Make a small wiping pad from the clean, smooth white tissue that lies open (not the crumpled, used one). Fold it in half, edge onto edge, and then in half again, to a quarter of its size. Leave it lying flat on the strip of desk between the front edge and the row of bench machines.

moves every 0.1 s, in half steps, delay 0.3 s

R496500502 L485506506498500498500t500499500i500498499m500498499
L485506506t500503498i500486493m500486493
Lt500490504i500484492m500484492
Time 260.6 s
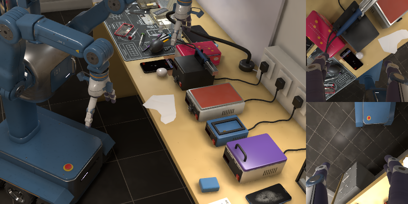C540 R471724499500600500542500591126t500425646i512574647m488574647e394666536 L543708603500600500458500409126t500575645i512426647m488426647e474685633

Lt500479507i500485492m500485492
Li500486491m500486491
Lt500475504i500489492m500489492
Lt500473501
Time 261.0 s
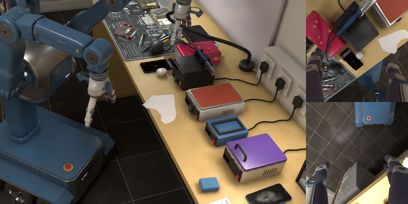C540 R471724499500600500542500591126t500425646i512574647m488574647e394666536 L543708604501600499458500409126t500567648i512412640m488412640e472683634

Lt500475501
Lt500477499i500499499m500499499
Lt500478498
Lt500478496
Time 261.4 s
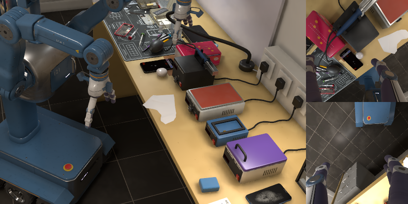C540 R471724499500600500542500591126t500425646i512574647m488574647e394666536 L543708604501600499458500409118t500536653i512401632m488401632e472683634

Lt500478495
Lt500478493
Lt500479491
Lt500482490
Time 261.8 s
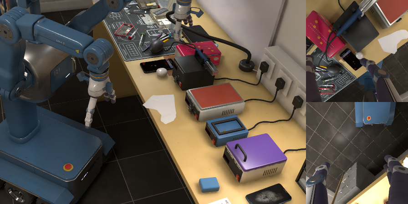C540 R471724499500600500542500591126t500425646i512574647m488574647e394666536 L543708604501600499458500409092t500510649i512401632m488401632e472683634

Rt500498498i500508497m500508497 Lt500486490
Rt500502500i500516492m500516492 Lt500490491
Rt500521507i500516492m500516492 Lt500493491
Rt500521507i500515491m500515491 Lt500494490
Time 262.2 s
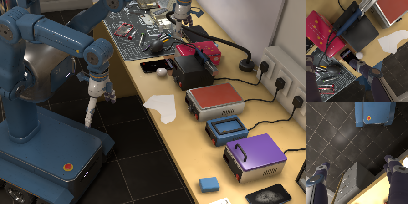C540 R471724499500600500542500591126t500425645i512575646m488575646e394666536 L543708604501600499458500409069t500487639i512401632m488401632e472683634

Rt500522506i500513491m500513491 Lt500494490
Rt500526502 Lt500495489
Rt500526501 Lt500495488
Rt500524500 Lt500496488
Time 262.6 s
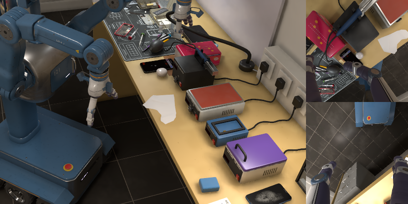C540 R471724499500600500542500591126t500445651i512594636m488594636e394666536 L543708604501600499458500409060t500478627i512401632m488401632e472683634

Rt500523498 Lt500497487
Rt500522496 Lt500498490
Rt500522495 Lt500499494
Rt500522494
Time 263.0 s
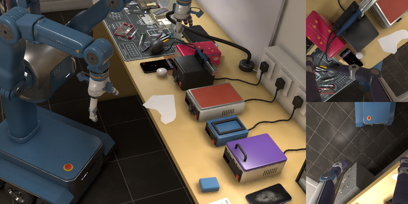C540 R471724499500600500542500591108t500474652i512599632m488599632e394666536 L543708604501600499458500409055t500473612i512401632m488401632e472683634

Rt500521492 Lt500500501
Rt500521489 Lt500500501
Rt500516490
R496498502t500511490
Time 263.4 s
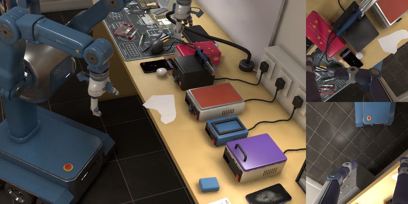C540 R471724499500600500542500591081t500501646i512599632m488599632e394666536 L543708604501600499458500409054t500472607i512401632m488401632e472683634

R494498501t500508491
Rt500506491
R496498502t500506490
Rt500505489
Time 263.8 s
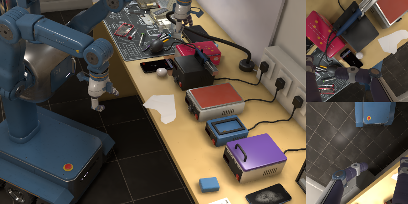C540 R471724499500600500542500591064t500518633i512599632m488599632e394666536 L543708604500600499458500409054t500472608i512401632m488401632e472683634

Rt500505488
Rt500504488 L487506505
Rt500503488 Le528528485
Rt500502490 Le526522487
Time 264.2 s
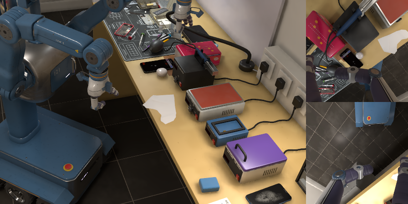C540 R471724499500600500542500591057t500525620i512599632m488599632e394666536 L543708604500600499458500409054t500472608i512401632m488401632e472683634

L489504505500500498500e523516488
Re536500486 L492504503e523512488
R496500502e536496486 Le523508488
Rt500500501e536494486 Le523504488
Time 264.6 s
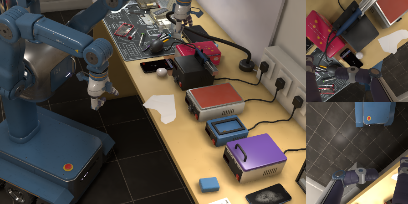C540 R471724499500600500542500591054t500528608i512599632m488599632e394664536 L543708604501600500458500409054t500472608i512401632m488401632e471680634

R498500502t500500501e536492484 Le525502491
Re538490484 L494500503e525500489
Re538486484 Le525496489
Re538484484 Le525494489
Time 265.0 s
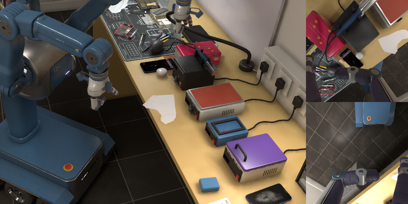C540 R471724499500600500542500591054t500528608i512599632m488599632e394660536 L543708604501600500458500409054t500472608i512401632m488401632e468674636

Re538482484 Le525490489
Re538482482 Le527490489
Re540480482 L496500502e530488487
Re540478482 L498500502e530486487
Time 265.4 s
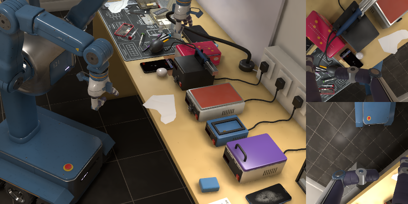C540 R471724499500600500542500591054t500528608i512599632m488599632e394654536 L543708604501600500458500409054t500472608i512401632m488401632e466665637

R496500502e542478480 Le532486487
Re542478480 Le532486485
Re544478481 Le532486485
Re546478481 Le534484485
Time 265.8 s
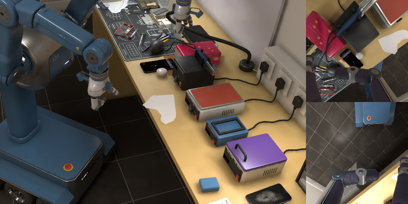C540 R471724499500600500542500591054t500528608i512599632m488599632e395646535 L543708604501600499458500409054t500472608i512401632m488401632e465656638

Re546478481 Le534486483
Re546480481 Le536486484
Re548480479 Le536488484
Re548482479 Le538490482
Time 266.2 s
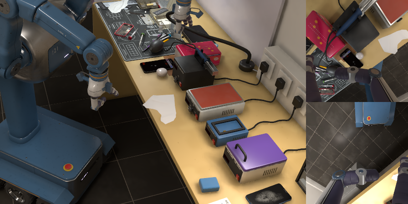C540 R471724499500600500542500591054t500528608i512599632m488599632e397638533 L543708604501600500458500409054t500472608i512401632m488401632e464647638

Re548482479 Le538490482
Re550484479 L496498502e538490482
Re550484479 Le540492482
Re550486479 Le540492482
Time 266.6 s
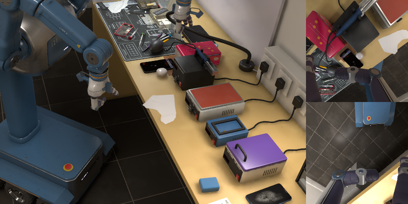C540 R471724499500600500542500591054t500528608i512599632m488599632e400630531 L543708604501600500458500409054t500472608i512401632m488401632e465638638

Re550488479 Le540494482
Re550488479 Le540494480
Re552490479 Le542496480
Re552490479 Le542496480
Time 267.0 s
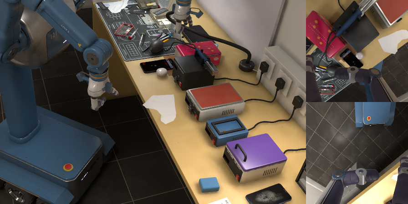C540 R471724499500600500542500591054t500528608i512599632m488599632e403623529 L543708603501600499458500409054t500472608i512401632m488401632e466630638

Re552492479 Le542496480
Re552492481 Le542498480
Re552494481 L498496502e542498480
R496496500e552494481 Le542498480
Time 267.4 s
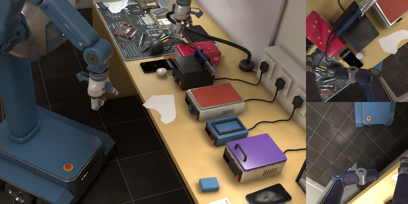C540 R471724499500600500542500591054t500528608i512599632m488599632e407617527 L543708604501600500458500409054t500472608i512401632m488401632e468622637

Re552496481 Le542500480
Re550500483 Le540506480
R496498502e546506485 Le538510480
Re544508487 Le536514482
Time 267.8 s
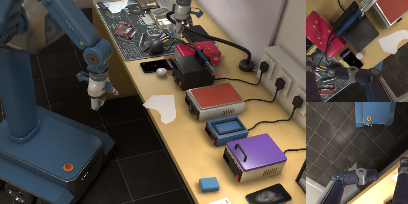C540 R471724499500600500542500591054t500528608i512599632m488599632e411610525 L543708604501600499458500409054t500472608i512401632m488401632e470615636

Re541510488 Le536516482
Re539512488 Le536518482
hold
Re537516490 L496496502e532524483
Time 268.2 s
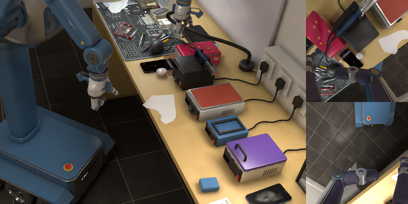C540 R471724499500600500542500591054t500528608i512599632m488599632e414607523 L543708603501600499458500409054t500472608i512401632m488401632e472611636

Le532524483
R496494500
hold
hold
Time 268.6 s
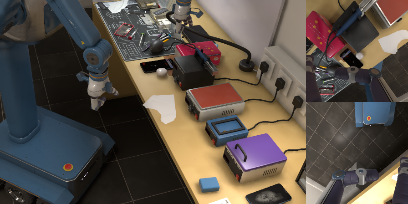C540 R471724499500600500542500591054t500528608i512599632m488599632e415605523 L543708603501600499458500409054t500472608i512401632m488401632e473609635

hold
R506506505504500498500 L489500505500520500500
R515516510509500495500 L479504506502540500500
R521524512513500493500 L473506505504554498500
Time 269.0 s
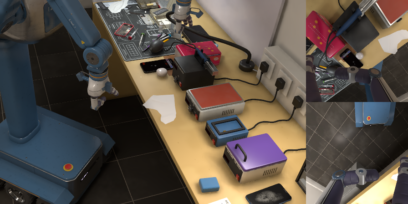C540 R470724499500600500542500591054t500528608i512599632m488599632e415605523 L543708603501600499458500409054t500472608i512401632m488401632e473609635

R525530513517500492500 L472510503504564498500
R531538515519500492500 L470514501502576498500
R532540518519500490500 L470520501502578498500
R528534517517500492500 L474520501502568498500
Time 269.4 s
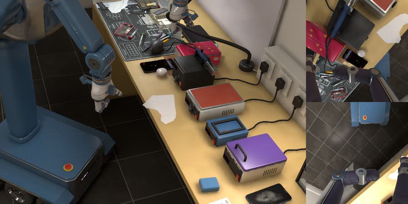C540 R476729502504599509541490590054t500528608i512599632m488599632e419609520 L539710604502600501427502432054t500472608i512401632m488401632e471607634

R521528514513500493500 L478516500500554498500
R517526512511500493500 L480514498500548498500
R519528512511500493500 L482516498500548498500
R526540517515500492500 L480526496500564496500
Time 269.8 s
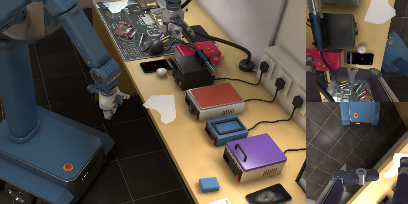C540 R482737505509597521540477589054t500528608i512599632m488599632e425617516 L534715604504600501403504475054t500472608i512401632m488401632e468606633

R536552522519498490500 L475538493498580496500
R538562524521498490500 L473544489498582496500
R532566523519500490500 L475548485498576498500
R526568521517500492500 L478554482500564498500
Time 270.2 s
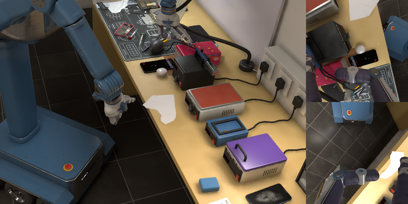C540 R489746509514594532538465586054t500528608i512599632m488599632e432626514 L530721603507600498403507523054t500472608i512401632m488401632e468606630

R522570518515500494500 L478558478498554498500
R517566514511500493500 L485556474498544498500
R513566513509500495500 L489556473498538500500
R511564513507500495500 L491554471498532500500
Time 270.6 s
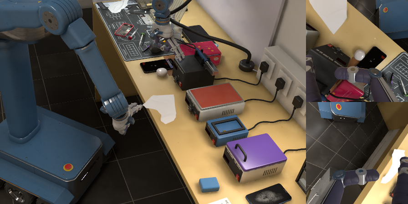C540 R496761513518588544536453581054t500528608i512599632m488599632e439643512 L525732599507600495425508565054t500472608i512401632m488401632e470610624

R509560511507500495500 L493552471498526500500
R505558509 L493552469498520500500
R499552506502502498500 L495548471498514500500
R498546504502502498500 L495542475
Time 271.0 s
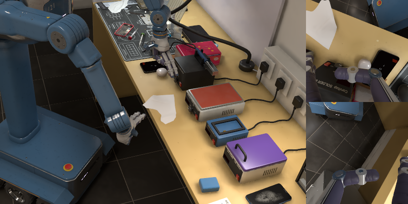C540 R500775516521585549534447578054t500528608i512599632m488599632e443658511 L524745593506600493443509582054t500472608i512401632m488401632e474619617

R498534504 L496532479
R496522504 L496522485
R494512501 L495514491
R494504501 L494504495
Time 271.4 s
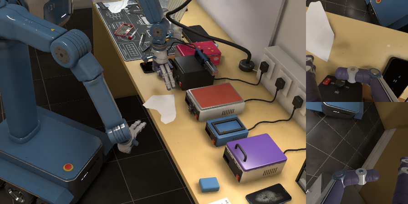C540 R500786516521584550534445576054t500528608i512599632m488599632e444669512 L524754587505600493448509585054t500472608i512401632m488401632e476627611

hold
R496496504
hold
hold
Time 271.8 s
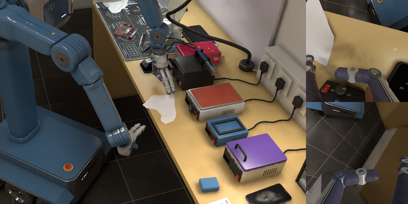C540 R500788516522584550534445577054t500528608i512599632m488599632e444672512 L524757586505600492448509585054t500472608i512401632m488401632e477629610

hold
R498496502 L492496499
hold
hold
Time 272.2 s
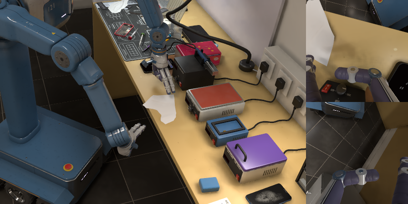C540 R500788516522584550534446577054t500528608i512599632m488599632e444672512 L524756586505600492448509585054t500472608i512401632m488401632e477629610

hold
L492500501
L492504503
L491506505
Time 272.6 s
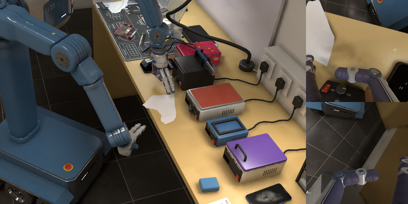C540 R501788516522584550534446577054t500528608i512599632m488599632e444672512 L524756586505600492448509585054t500472608i512401632m488401632e477629610

L491508505
L491508505
L492508503
L492508501
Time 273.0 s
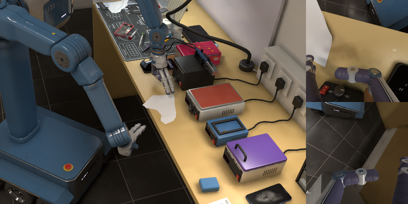C540 R501788516522584550534446577054t500528608i512599632m488599632e444672512 L523758587505600492448509585054t500472608i512401632m488401632e477630610

L492510501
L494510499
L494510499
L494510499
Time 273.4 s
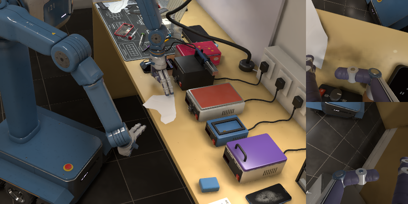C540 R501788516522584550534446577054t500528608i512599632m488599632e444672512 L523760587505600492448509585054t500472608i512401632m488401632e478631610

L494508499
L494508499
L494496501
hold
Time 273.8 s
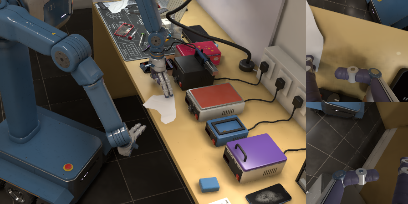C540 R501788516522584550534446577054t500528608i512599632m488599632e444672512 L523763587505600492448510585054t500472608i512400631m488400631e479633610

hold
hold
hold
hold
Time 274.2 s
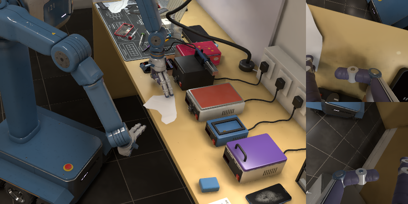C540 R501788516522584550534446577054t500528608i512599632m488599632e444672512 L523762587505600492448510585054t500472608i512400631m488401631e479633610

R493496505 L494502497
R491496507 L494506497
R491496505 L490506499498504502500
L488504499500510502500
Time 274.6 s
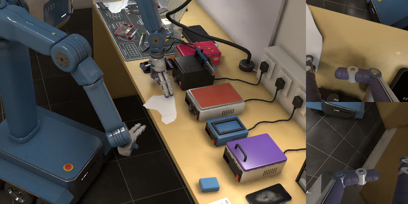C540 R500788516522584550534446577054t500528608i512599632m488599632e444672512 L523763587505600492448510585055t500472608i512400631m488400631e479633610

R499496506 L486502497500516502500
R503494510 L483502494500520502500
R506492515 L479502492502524502500
R508488515 L479500490502528502500
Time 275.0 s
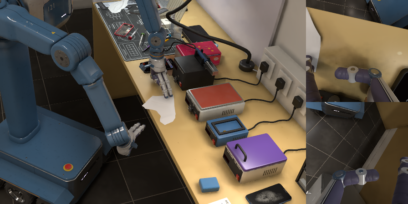C540 R500788517522584550534446577054t500528608i512599632m488599632e444671512 L522763587505599491453511588056t500472608i512399630m488399630e479633610

R507486513 L479500488502528502500
R503486510 L479502488500524502500
R499478506 L483502490500518502500
R498470502 L485500492502514502500
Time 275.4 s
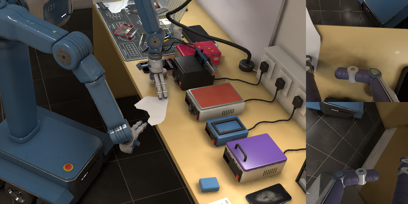C540 R502787519522584550534446577054t500528608i512599632m488599632e445670514 L520763585503599490469510595056t500472608i512399630m488399630e478633608

R498462500
R494458499
R496456498498500500500
R496458498496500500500
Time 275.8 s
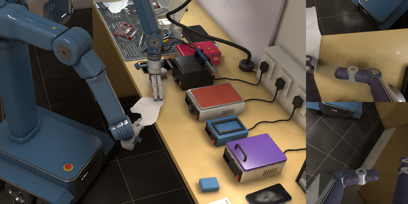C540 R503781519522584550534446577054t500528608i512599632m488599632e445665514 L519763583502599490478510597056t500472608i512399630m488399630e477633607

R496462498494500501500
R496468498492498503500
R500476498491498505500 L494502501
R508482501489498505500 L500502504500498500500
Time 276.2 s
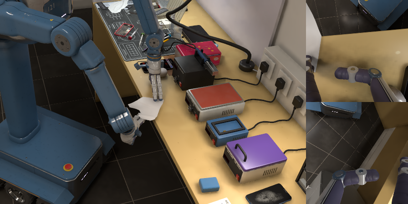C540 R503773518522585547534448578054t500528608i512599632m488599632e444656514 L519763583502599490478510597056t500472608i512399630m488399630e477633607

R520482502487496505500 L505502509500496500500
R528484505487494505500 L511502511502494502500
R534486506487492505500 L515500512502494502500
R535488508487492505500 L517502512502492500500
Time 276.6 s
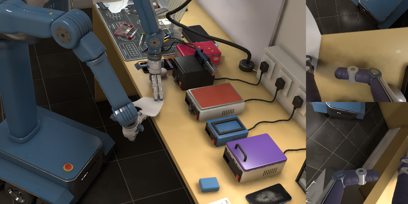C540 R505769517517590541535456583054t500528608i512599632m488599632e445652517 L520763584503599490477511597056t500472608i512399630m488399630e478633608

R533486508487492505500 L515502512500492500500
R529486507488492503500 L513500511500492500500
R519490506490496503500 L509500509502494502500
R512492505494498501500 L506500505
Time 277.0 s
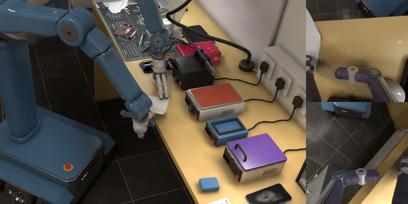C540 R513767518511594533531466589054t500528608i512599632m488599632e448655523 L524763586503599490472511595056t500472608i512398630m488399630e481634612

R504494504498498500500 L500500502502498500500
R498496504
hold
hold
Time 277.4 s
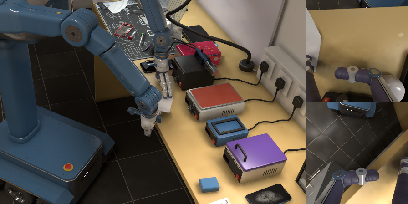C540 R517765518509596528529471591054t500528608i512599632m488599632e449657526 L527763588503599490469511595056t500472608i512399630m488399630e483635614

hold
L494490499
L494480495500502502500
L494472479502516500500
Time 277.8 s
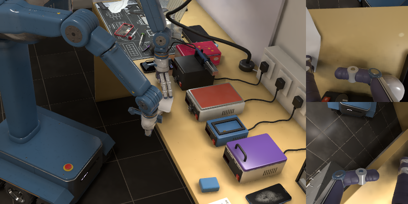C540 R517765518509596528529471591054t500528608i512599632m488599632e449657526 L527763588503599490469511594056t500472608i512399630m488399630e483635613

L492470461502528500500
L490478447502536500500
L490492445500534502500
L492506461500524502500
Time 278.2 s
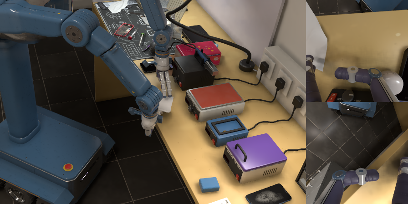C540 R517765518509596528529471591054t500528608i512599632m488599632e449657526 L526758583502600491479509597054t500472608i512401632m488401632e479632611

L494516481498512500500
L494524495498506500500
R495494506498498500500 L496524500
R501484508494490501500 L494516499
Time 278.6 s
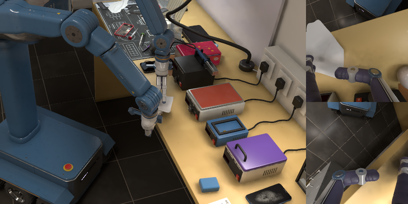C540 R517766518509596528529471591054t500528608i512599632m488599632e449657526 L526759575500600492497508600054t500472608i512401632m488401632e478636606

R507472513490480503500
R510468519483472504500 L494502501
R510470523481468504500
R505478525483472504500
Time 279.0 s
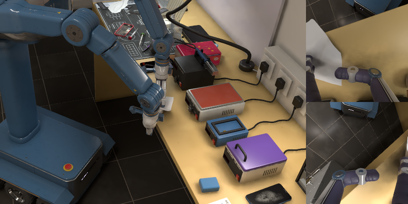C540 R519763519506597524523475594054t500528608i512599632m488599632e450657528 L526763575500600491498509600055t500472608i512400631m488399631e479639606

R500488522488478503500
R494496521492484503500
R492496519492486503500
R490498519494488501500
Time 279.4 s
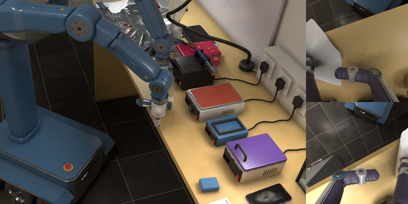C540 R523758522500599512504488599054t500528608i512599632m488599632e452657534 L526763575500600491498509600056t500472608i512399630m488399630e479639606

R484502514498492502500
R483498510 L494492503
R481496506 L493484509
L496482520502498500500
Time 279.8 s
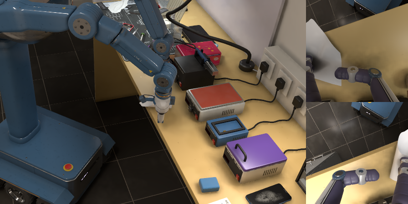C540 R525757524500600507495493600054t500528608i512599632m488599632e453657537 L526763575500600490498510600056t500472608i512399630m488399630e479639606

L501482528502496500500
R479502510 L504484537504494500500
R481504512 L506484541506490501500
R480506514 L504480541506488501500
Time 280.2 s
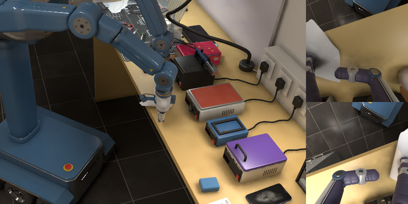C540 R525756524500600507495493600054t500528608i512599632m488599632e453656538 L526760579500600492496508600054t500472608i512401632m488401632e479636608

R478510514 L500476540508486501500
R478516514 L498472538508484501500
R479522512 L498470536508484501500
R479524510 L497472528508488501500
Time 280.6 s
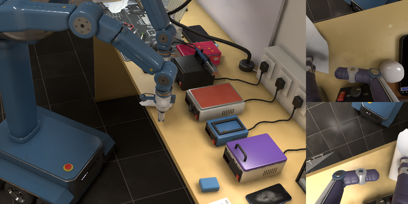C540 R525756525499600507495493600054t500528608i512599632m488599632e453656538 L528756587500600496488504599054t500472608i512401632m488401632e480631613

R479526508 L496478520506490501500
R479522506 L497486506502496500500
R481516504 L501494494498504500500
L506506483494514499500
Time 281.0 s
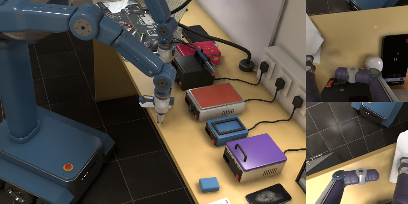C540 R524761526499600507495493600054t500528608i512599632m488599632e453660538 L528751594500600502478498597054t500472608i512401632m488401632e479627616

L511518473490520499500
L514528467488522499500
L514534467488522499500
L508536477488516499500
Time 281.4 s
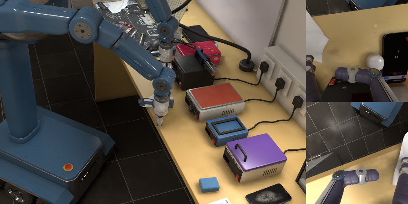C540 R524762526499600508495492600056t500528608i512601630m488601630e453661538 L530752590500600498486502599054t500472608i512401632m488401632e481629615

L501538486490508499500
L499532494494502499500
L496526496496502500500
L496514498
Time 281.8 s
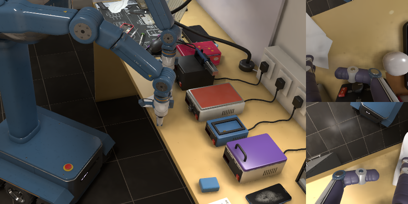C540 R524762526499600509495491600056t500528608i512601630m488601630e453661538 L533760585500600491497509600054t500472608i512401632m488401632e484636615

hold
hold
hold
R483490506
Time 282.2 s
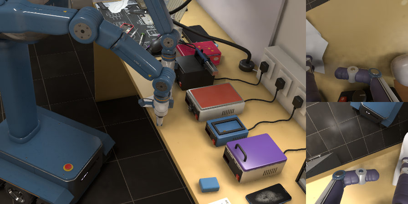C540 R524762526499600509495491600056t500528608i512601630m488601630e453661538 L533763584500599488498512599056t500472608i512399630m488399630e486639615

R481474504
R468470495500508498500t500500499
R439484486504518498500 L494500499
R414492477508526501500 L492500495502498500500
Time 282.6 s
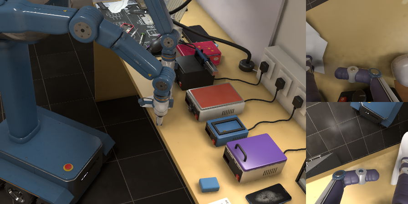C540 R524760526499600508495492600055t500528608i512600632m488600632e453658538 L533764584500599488498512599056t500472608i512399630m488399630e486639615

R409494470510530499500 L489500491502494500500
R415500465512532497500 L484500482502490500500
R432508463512530497500t500500501 L481500474502488500500
R441516453512530499500 L477500467502486500500
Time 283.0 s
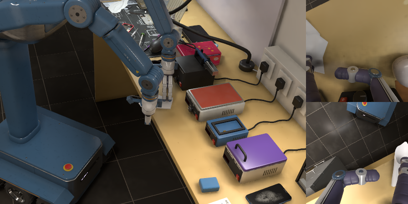C540 R509758521502599512513487598055t500528607i512600632m488600632e448642534 L532764583500599487496513599056t500472608i512399630m488399630e485639614

R449520448512530497500 L474500463502484502500
R455522449510530497500 L472500461502484502500
R463522454511528495500 L472500461502484500500
R469524467511526495500 L474500463502486500500
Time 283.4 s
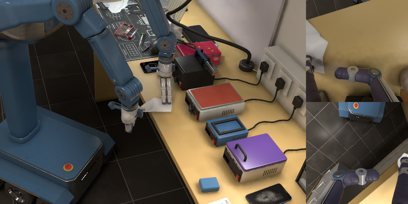C540 R496761511508598520535478591055t500528608i512600632m488600632e443638522 L529764577502599488486512598056t500472608i512399630m488399630e482639609

R478524482509522495500 L477500467502488502500
R484530500509518495500 L480500476502490502500
R488534515509514493500 L484500484502494502500
R492540523509514493500
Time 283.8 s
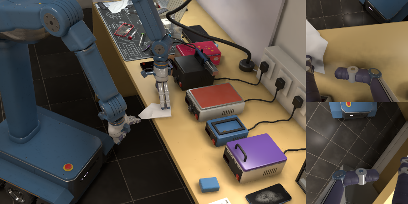C540 R490766504516595526551470581055t500528608i512600632m488600632e438641510 L525763569503599488475512596056t500472608i512399630m488399630e477640603

R493542527511514493500
R495542528509512493500
R495540526507510493500
R496530522507508493500
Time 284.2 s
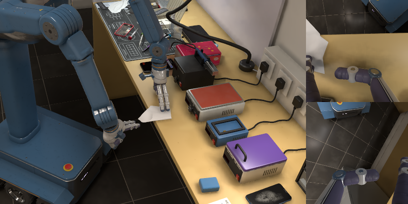C540 R489775508523592530557462573055t500528608i512600632m488600632e439647508 L524763567503599488472512595056t500472608i512399630m488399630e476640601

R496518516
R497508510
hold
hold
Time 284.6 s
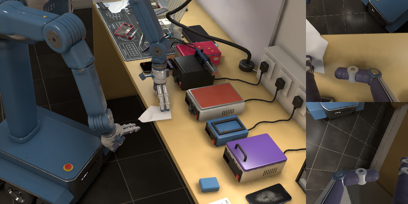C540 R489781511529590533560457568055t500528608i512600632m488600632e440653509 L524763567503599488472512595056t500472608i512399630m488399630e476640601

hold
R505498511502504498500 L492488499
R514498518502506498500 L494480499502502502500
R516498520502506498500 L503478494502514500500
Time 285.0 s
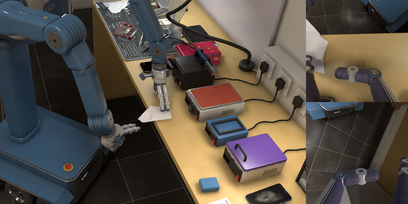C540 R489782512529590533560457568055t500528608i512600632m488600632e441653509 L524763567503599488472512595056t500472608i512399630m488399630e476640601

R514498518502506496500 L513480489500526500500
R512498515 L518482486500532500500
R512498517500504498500 L520484484502532500500
R510498517500506498500 L518488482502532500500
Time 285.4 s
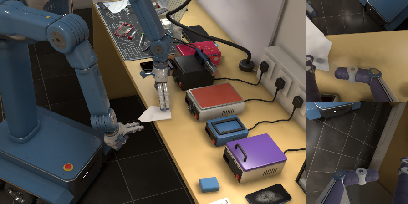C540 R493782515531589533562455564055t500528608i512600632m488600632e442654512 L526760566502599489481511598054t500472608i512401632m488401632e476639602

R508498515 L518490482500532500500
R505498513502502498500 L518494480500534500500
R503498510502502498500 L518494478500534500500
R503496510500504498500 L517496476500532500500
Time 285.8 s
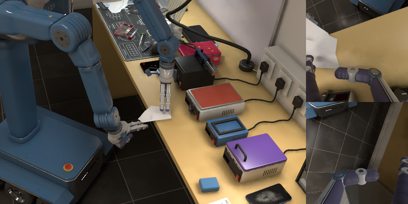C540 R496782517533589532564454562055t500528608i512600632m488600632e444655515 L531758562499600490505510599054t500472608i512401632m488401632e478643603

R503494510 L515498475500532500500
R499488508 L510506481500526500500
R495480506 L503514490500516500500
R494470503 L494524497500508500500
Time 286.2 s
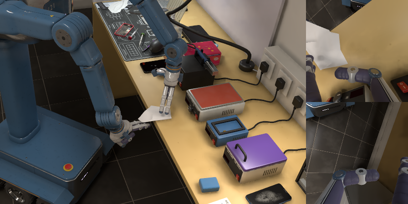C540 R498782519534589532565454560055t500528608i512600632m488600632e445655516 L536758557497600492529509595054t500472608i512401632m488401632e481651603

R492466503 L490526501
R492466503 L490516503
R490468503500500502500
R492468503498500502500
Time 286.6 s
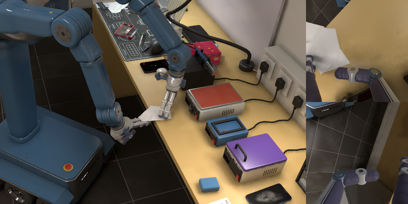C540 R498776518534589531565454561055t500528608i512600632m488600632e444650516 L538762555496600493536508593055t500472608i512400631m488400631e483658602

R491468505496502504500
R497468512495512508500
R502468522493524509500
R503472526493526509500
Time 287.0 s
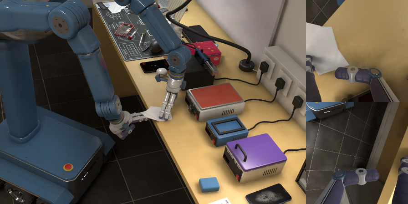C540 R497770518533590530566456561055t500528608i512600632m488600632e443643518 L538763554497600491536509593055t500472608i512400631m488400631e483659603

R501482524495522508500
R500488522495522506500
R502488522495522506500
R501488524497522508500
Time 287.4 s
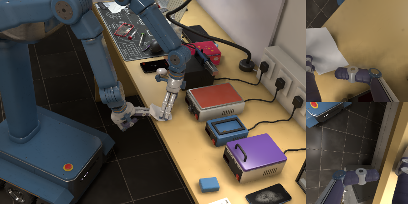C540 R499764522530593520579464550055t500528608i512600632m488600632e444636528 L538763554497600491536509593055t500472608i512399631m488400631e483659603

R499490526497522508500
R497492524497520508500
R496494522497518506500
R496496518500514504500
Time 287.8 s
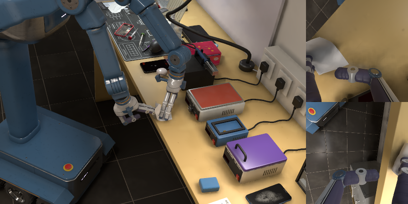C540 R501762525527595511588470537055t500528608i512600632m488599632e446634537 L538763554497600491536509593055t500472608i512399630m488400631e483659602

R496496516500508502500
R493490511500504502500
R491486507 L483500508
R491490507 L485492508
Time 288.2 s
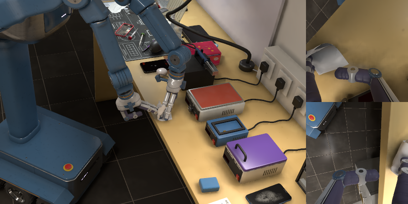C540 R502761528525597507592474528054t500528608i512600632m488599632e446633543 L538763554497600491536509593055t500472608i512399631m488400631e483659603

L487482509502498500500
L482480520500486500500
L474484535500472500500
L473484541502466500500
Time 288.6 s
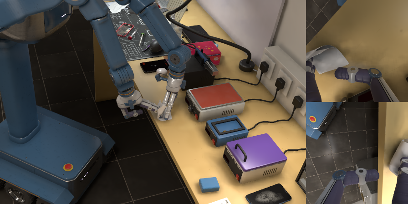C540 R502759528524597507593475528054t500528608i512600632m488599632e446632544 L538761555497600492535509593054t500472608i512401631m488401631e482657602

L474484539502464500500
L476490536500462500500
L476496534500462500500
L477498532502464500500
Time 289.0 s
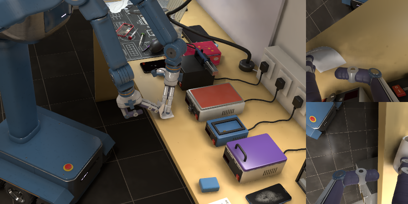C540 R502759528524597507593475528054t500528608i512599632m488599632e446632544 L534758563499600492512508599054t500472608i512401632m488401632e480646603

L477498530502466500500
L480502522500474500500
L485508510500484502500
R495500508 L489518505
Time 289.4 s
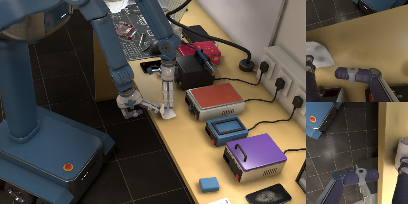C540 R502759528524597507593475528054t500528608i512599632m488599632e446632544 L530758570501600493484507599054t500472608i512401632m488401632e478639604

R499504508 L494524503
R503506508 L496514502
R507506509 L494504499
R507508511 Lm500502502
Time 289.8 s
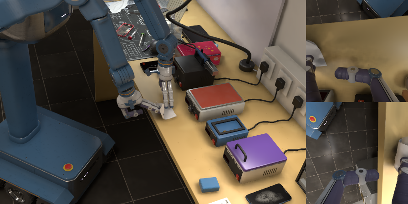C540 R502760528524597507593475528054t500528608i512599632m488599632e446633544 L529762571501600494477506597054t500472608i512400631m488401631e479641604

R505510509 L494498499
R501512508 L494490503m500503503
R499514506 L493478507
R497512506 L492466519504502500500m500501501
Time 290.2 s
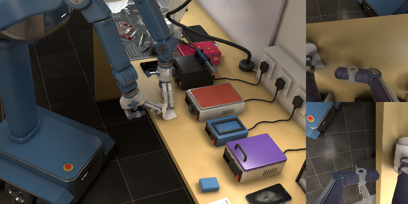C540 R505762529524597507593475528054t500528608i512599632m488599632e448635544 L529762571501600493477507597055t500472608i512399630m488400631e479641605

R493512507 L491460529506504501500
R491508507 L490464533508506503500m500499499
R491504505 L491472529506506503500
R491502505 L494484517504502500500
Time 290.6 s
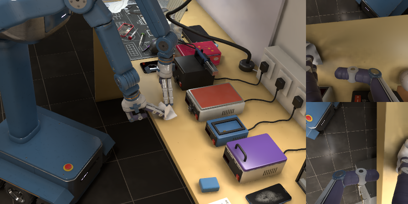C540 R506765529524597507593475528054t500528608i512599632m488599632e449638544 L529756575501600495478505598054t500472608i512401632m488402633e478636606

L495494508
hold
hold
hold
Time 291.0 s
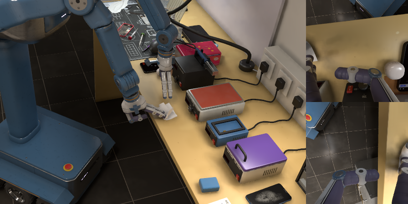C540 R506766529524597507593475528055t500528608i512600632m488600632e449639543 L528753579500600499480501598054t500472608i512401632m488401632e477632607

L494498499
hold
R491500507
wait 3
R491486505 L497496490498508500500
R492474501500496502500 L498494478494514499500
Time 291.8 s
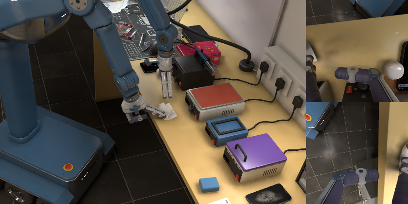C540 R506766529524597507593475528055t500528608i512600631m488600631e449639543 L528753579500600499480501598054t500472608i512401632m488401632e477632607

R497466494499488506500 L499494468492520499500
R502468484497484512500 L500496462492524499500
R502480482497486512500 L500508462492522499500
R502494484497488510500 L499520468494518499500
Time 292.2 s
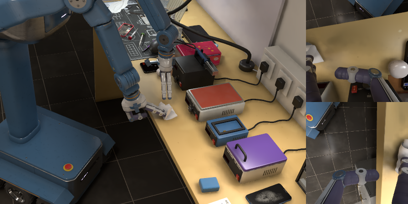C540 R506762528522597507592477531055t500528608i512600632m488600632e448637543 L529753575500600496489504599054t500472608i512401632m488401632e476633606

R499508492497492506500 L498526480496512500500
R496516500 L497528492496506502500
R495520506 L494528497
R495520508 L494528499498502500500
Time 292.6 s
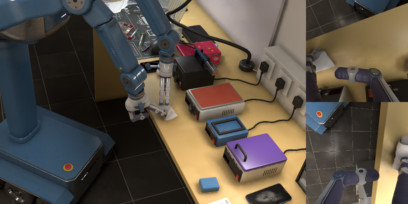C540 R507761524514599506591485539055t500528608i512600632m488600632e448638540 L530756568500600493502507600054t500472608i512401632m488401632e478638604

R495518506 L494524499
L496514500
R495496506 L496496500
R495478506 L496478502502498500500
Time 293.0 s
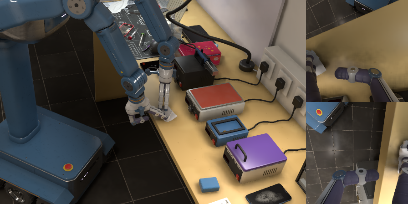C540 R507764524515599506590484540057t500528608i512602629m488602630e449641539 L530762568499600491504509600055t500472608i512400631m488400631e480643604

R488462503 L493460511504494500500
R478452502t500500499 L490450523504488500500
R472456501 L489452527504486500500
R474466501 L491462525504486500500
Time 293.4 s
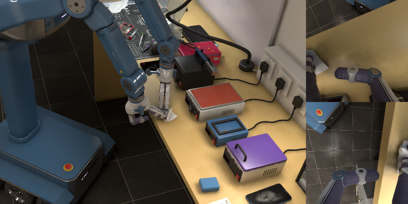C540 R507761524514599506591484540055t500528608i512600632m488600632e448637540 L530759569500600492501508600054t500472608i512401632m488400632e478640604

R484482502 L492480515
L495492506502498500500
R498498504
Rt500500501 L494498499
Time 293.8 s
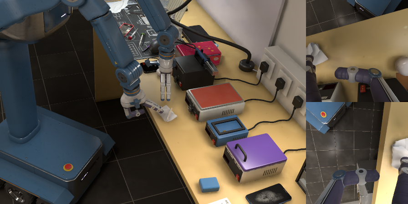C540 R502754523514599506591484540055t500528607i512600632m488600632e445631541 L529751574500600495492505600054t500472608i512401632m488401632e476633606

hold
hold
R506502499500494498500
R515508494502488498500
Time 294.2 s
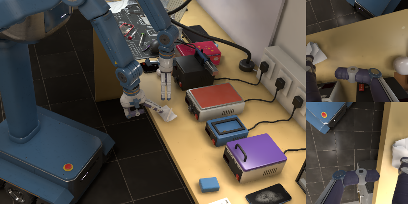C540 R502754523514599506591485540055t500528608i512600632m488600632e445631541 L529751574500600495492505600054t500472608i512401632m488401632e476633606

R521514490502486498500
R525516489502484496500 L496498498
R523514496500486496500 L497498492498496500500
R518512502500488498500 L500500484498492500500
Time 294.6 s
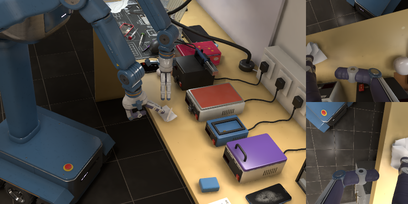C540 R506756521514599507587484546055t500528608i512600632m488600632e446634538 L529751574500600495492505600054t500472608i512401632m488401632e476633606

R514512505500492500500 L505502472496488500500
R510514505500494500500 L506504462496484502500
R506514505 L506504462498484502500
R501512506 L503506468498486500500
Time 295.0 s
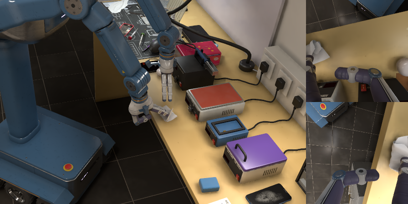C540 R511760520514599509583483553055t500528608i512600632m488600632e448640535 L530752570501600494487506599054t500472608i512401632m488401632e476635605

L500514478498490498500
R497500506 L497524486498494500500
L497528494
R496498504 L494526499
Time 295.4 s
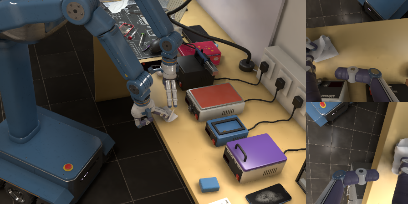C540 R512762521514599509582483554055t500528608i512600632m488600632e449643535 L532754563501600494476507597054t500472608i512401632m488401632e477640603

L494522501
L494514501
L494506501
hold
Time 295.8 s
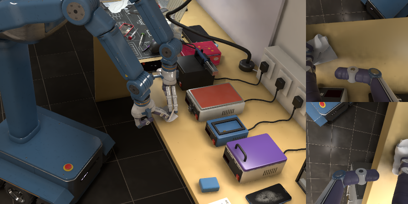C540 R512763521514599509582483554055t500528608i512600632m488600632e449643535 L532760562501600493475507597054t500472608i512401632m488401632e479645602

hold
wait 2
L494488503
L491478505
L481472508500498500500
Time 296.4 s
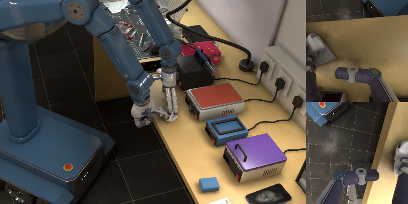C540 R512763521514599509582483554055t500528608i512600632m488600632e449643535 L532762562501600493475507597054t500472608i512401632m488401632e479646602

L471470511500494500500
L460478516498492500500
R496496504 L454490521498492500500
R492492501500498498500 L458504520500492500500
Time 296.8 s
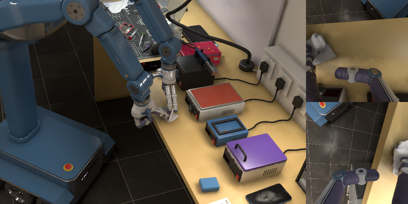C540 R512763521514599509582483554055t500528608i512600632m488600632e449643535 L531758564501600493474507596054t500472608i512401632m488401632e476641602

R486488499500496498500 L466512515500494502500
R483480488502490500500 L479518508
R483476474502482500500 L488522503
R486478462500478500500 L492520499500500500500
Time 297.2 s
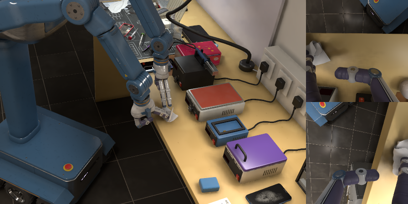C540 R511762520515598509582483555055t500528608i512600632m488600632e448641535 L523757568503600493468507594054t500472608i512401632m488401632e472636600

R488482459498478502500 L494516499
R494484463498482502500
R497488472498484502500 L494500501
R497494486
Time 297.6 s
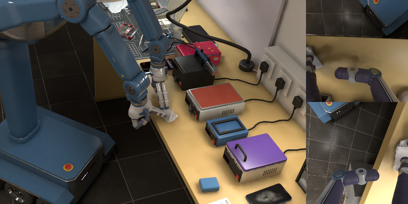C540 R509758514513599511574483565055t500528608i512600632m488600632e446639529 L522762568502600493467507594054t500472608i512401632m488401632e474639600

hold
hold
hold
hold
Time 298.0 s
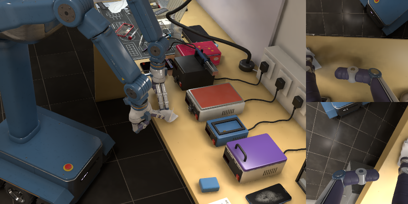C540 R508756508511599511568485571055t500528608i512600632m488600632e445640526 L522762569502600493467508594055t500472608i512400631m488400631e474639600

R508500505500496500500
R519504506500490500500
R525508509502488500500
R525510511502488498500
R519512510500490498500
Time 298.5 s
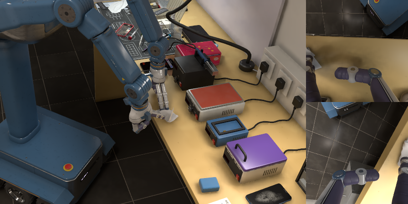C540 R510757508510599511567485573055t500528608i512600632m488600632e446642526 L522762569502600493467507594055t500472608i512400631m488400631e474639600

R511514507500494500500
R505514507
R501516506
R499518506
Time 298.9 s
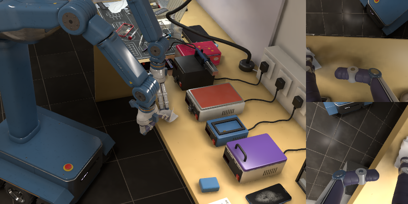C540 R516759510510599512561484578055t500528608i512600632m488600632e448649527 L522762569502600493467508594055t500472608i512400631m488400631e474639600

R497518506
R496516504
R494512503
R494510503
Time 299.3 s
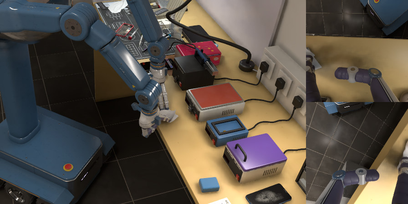C540 R517764510509599512561485578055t500528608i512600632m488600632e449653527 L522762569502600493467507594055t500472608i512400631m488400631e474639600

hold
hold
Rt500500499
hold
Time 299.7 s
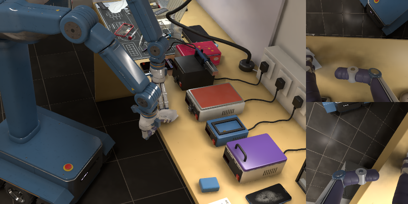C540 R517765510511598514560483578058t500528608i512603629m488603629e449654526 L522762569502600493467507594055t500472608i512400631m488400631e474639600

R491502505
R491492505
R491478505
R488470501498502502500
R484468498
R477470492500506500500
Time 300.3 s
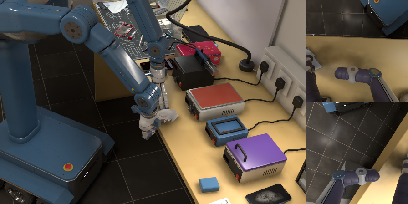C540 R517764510510599513561483578056t500528607i512601631m488601630e449652526 L522762569502600493467507594055t500472608i512400631m488400631e474639600

R473472487500508500500
R473478485500506500500
R479484488500506500500
R486490495t500500501
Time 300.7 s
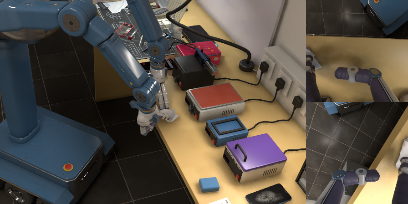C540 R514758508510599512563484576055t500528607i512600632m488600632e447645526 L522762569502600493467507594055t500472608i512400631m488400631e474639600

hold
hold
hold
hold
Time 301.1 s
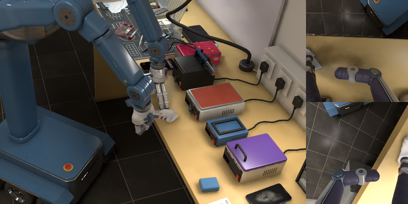C540 R511756506511599512566484574055t500528607i512600632m488600632e445642525 L522762569502600493467507594055t500472608i512400631m488400631e474639600

hold
R498498502
hold
R496498502
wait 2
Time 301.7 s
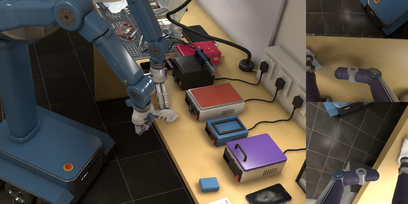C540 R511756506511599512566484574055t500528608i512600632m488600632e445642525 L522762569502600493467507594055t500472608i512400631m488400631e474639600

R504496515500502500500
R513494526500504500500
R520494538500506500500
R522494543500508500500
R518498538500506498500
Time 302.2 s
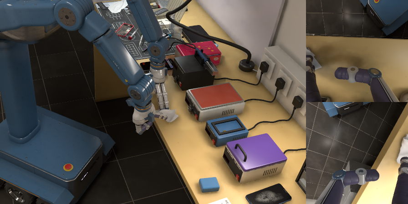C540 R513755508511599511567485573055t500528608i512600632m488600632e446643526 L522762569502600493467507594055t500472608i512400631m488400631e474639600

R511502531502504498500
R507508525502504500500
R505514525500504500500
R503518524500506498500
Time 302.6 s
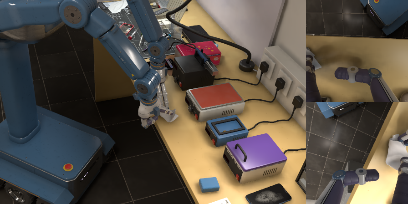C540 R517755515511599511570484569055t500528608i512600632m488600632e448644532 L522762569502600493467508594055t500472608i512400631m488400631e474639600

R502518520
R498518516
R497516512500500500500
R497514508
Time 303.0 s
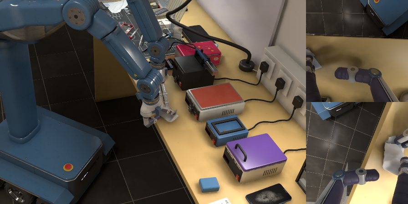C540 R519759519512599510573484567055t500528608i512600632m488600632e450647534 L522762569502600493467508594055t500472608i512400631m488400631e474639600

R497508506
R496502504
hold
hold
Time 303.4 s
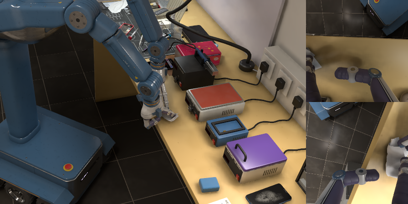C540 R520763521511599510573485567055t500528608i512600632m488600632e451650534 L522762569502600493467508594055t500472608i512400631m488400631e474639600

L496488502
L500476502
L514468503500502500500
L530466501500504500500
L549472489500506502500
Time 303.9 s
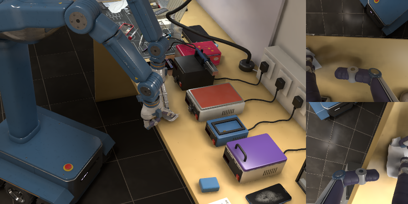C540 R520763521511599510573485567055t500528608i512600632m488600632e451650534 L522761569502600493467507594054t500472608i512401631m488400632e473637601

L561480478500510502500
L557490474502510500500
L541500472500508500500
L520510480
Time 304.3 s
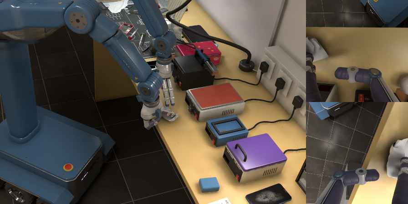C540 R519763521512599510573485567055t500528608i512600632m488600632e451650534 L531755567501600493470507595054t500472608i512401632m488401632e478640604

L501518490
L492522497500502498500
L492522499
R494490503 L492516499
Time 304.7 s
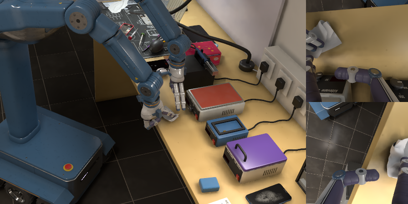C540 R520763520511599510573485567055t500528608i512600632m488600632e451650534 L540756562500600494475506597054t500472608i512401632m488401632e482649605

R490480499 L492512501498500500500
R483472486500494498500 L494504501
R479470474500488498500
R478480461502484500500
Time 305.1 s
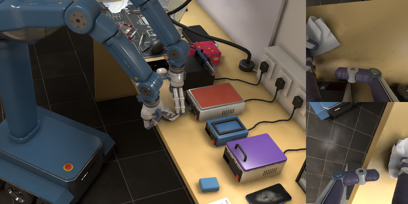C540 R519762520511599510573485567055t500528608i512600632m488600632e450649534 L540761562501600494475506597054t500472608i512401632m488401632e483652604

R479488452502482500500
R483494452500482500500
R488496465500486500500
R492496483
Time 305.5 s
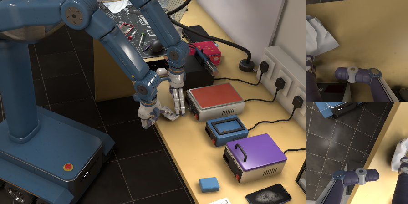C540 R516757513511599512567484573055t500528608i512600632m488600632e448645528 L540762562501600494475506597054t500472608i512401631m488401632e483652604

R494496495498498500500
hold
hold
hold
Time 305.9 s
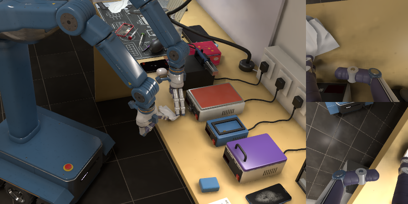C540 R514757506510599513561484578055t500528608i512600632m488600632e447646525 L540762562501600494475506597054t500472608i512400631m488401632e483652604

hold
R505496511502498500500
R516496520
R522496522500496500500
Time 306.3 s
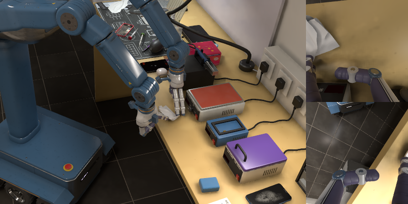C540 R514757506510599512560485578055t500528608i512600632m488600632e447646525 L540762562501600494475506597054t500472608i512400631m488401632e483652604

R522498522500494500500
R512506515500494498500
R503514508500494498500
R496518504
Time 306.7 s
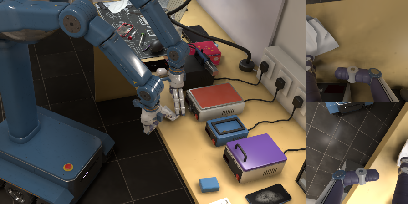C540 R519757510509599513558485580055t500528608i512600632m488600632e449650527 L540762562501600494475506597054t500472608i512400631m488401632e483652604

R492522503
R490524503
R490522503500500500500
R492518503
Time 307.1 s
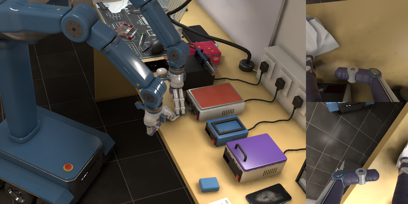C540 R520761510509599513556484581055t500528608i512600632m488600632e449655527 L540762562501600494475506597054t500472608i512400631m488401632e483652604

R490516503
hold
R485512506
hold
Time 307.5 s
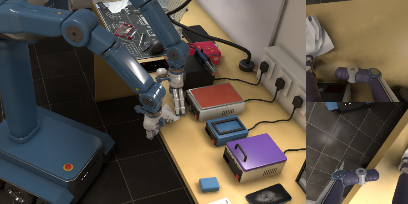C540 R521765510510599513556483581057t500528608i512602629m488602629e450658526 L540761562501600494475506597054t500472608i512401632m488401632e483652604

Rt500500499
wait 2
R481494508
R483480508 L494496501
R481472506500502504500 L492486501
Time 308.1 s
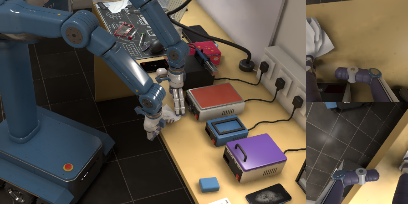C540 R521765509511598513556483581058t500528607i512603629m488603629e450658526 L540761562501600494475506597054t500472608i512401632m488401632e483652604

R478470500500504502500 L492476503
R475472489500500500500 L489468511500502500500
R478472480500496500500 L486468523
R483474472500492500500 L484468535500504500500
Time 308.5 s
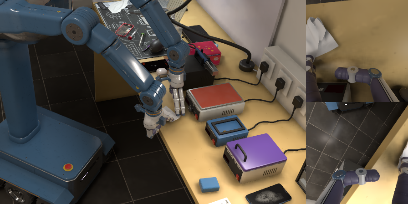C540 R520761509510599513557484581055t500528607i512600632m488600632e449653526 L540760562501600494475506597054t500472608i512401632m488401632e482650604

R483478468500490500500 L483470542498504500500
R487482472500490500500t500500501 L484474541498504500500
R488486481 L487482531500504500500
R491492491500496500500 L490490515
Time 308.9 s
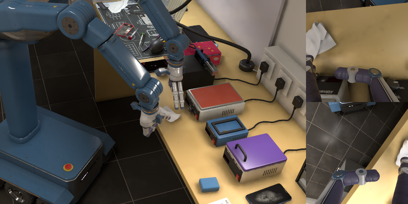C540 R516756504509599513554484583055t500528607i512600632m488600632e447649523 L538754567501600494477506597054t500472608i512401632m488401632e481641607

hold
L496498502
hold
hold
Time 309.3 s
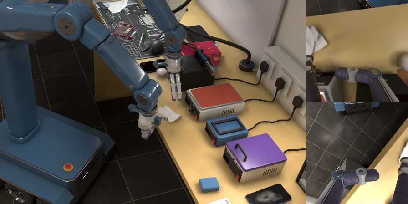C540 R515754500508599514550484585055t500528608i512600632m488600632e446649521 L537751573501600494479507598054t500472608i512401632m488401632e480637608

hold
R489486491t500470528i500454515m500454515 L489484507t500530528i500546515m500546515
R480472476498498500500t500425540i500466515m500466515 L484470516500498500500t500575540i500534515m500534515
R470456457498496500500t500415536i500482510m500482510 L475452530502496500500t500585536i500518510m500518510
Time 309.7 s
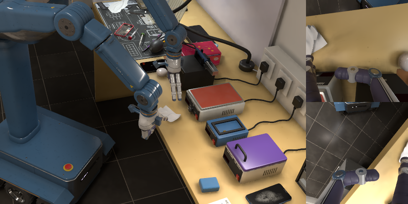C540 R515754500508599514550484585055t500528608i512600632m488600632e446649521 L537751573501600494479506598054t500472608i512401632m488401632e480637608

R464444442498494502500t500429515i500504501m500504501 L468438539504494500500t500571515
R463438436496494502500t500457498 L466430541504494502500t500543498m500494500
R463440436496494502500 L468432539504494502500
R469452448498494502500t500487496 L473446531502494502500t500513496
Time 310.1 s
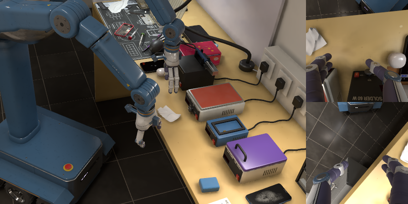C540 R511746491507599513548485586108t500448651i512573647m488573647e442643516 L533742578502600495476505597107t500552651i512428646m488427647e476627611

R477468467498496502500t500494498 L480464522t500506498
R488482485 L489482511
hold
hold
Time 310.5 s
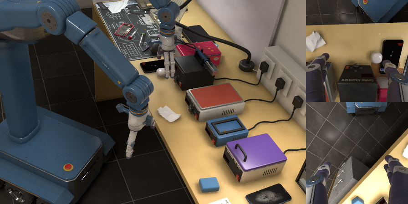C540 R505736480506599511545487589126t500425646i512574646m488574646e436638511 L528731585501600496472504596126t500575646i512426647m488426647e470616615

hold
hold
hold
hold
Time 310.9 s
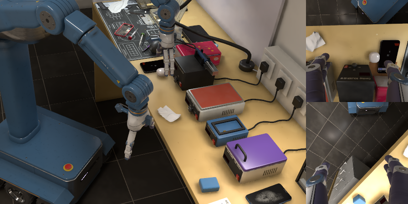C540 R505736479506599511544488589126t500425645i512574646m488574646e436638510 L528731586500600497472503596126t500575645i512426647m488426647e469616615

L496498502
hold
hold
hold
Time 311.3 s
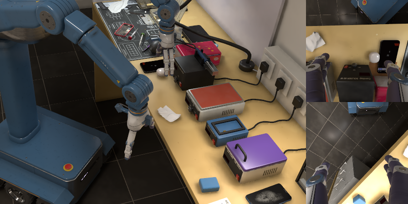C540 R505736479506599511544488589126t500425645i512574646m488574646e436638511 L528731586500600497472503596126t500575645i512426647m488426647e469616615

hold
hold
hold
hold
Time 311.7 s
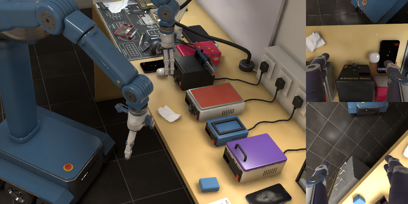C540 R505736479506599511544488589126t500425645i512574646m488574646e436638511 L528731586500600497472503596126t500575645i512426647m488426647e469616615

done
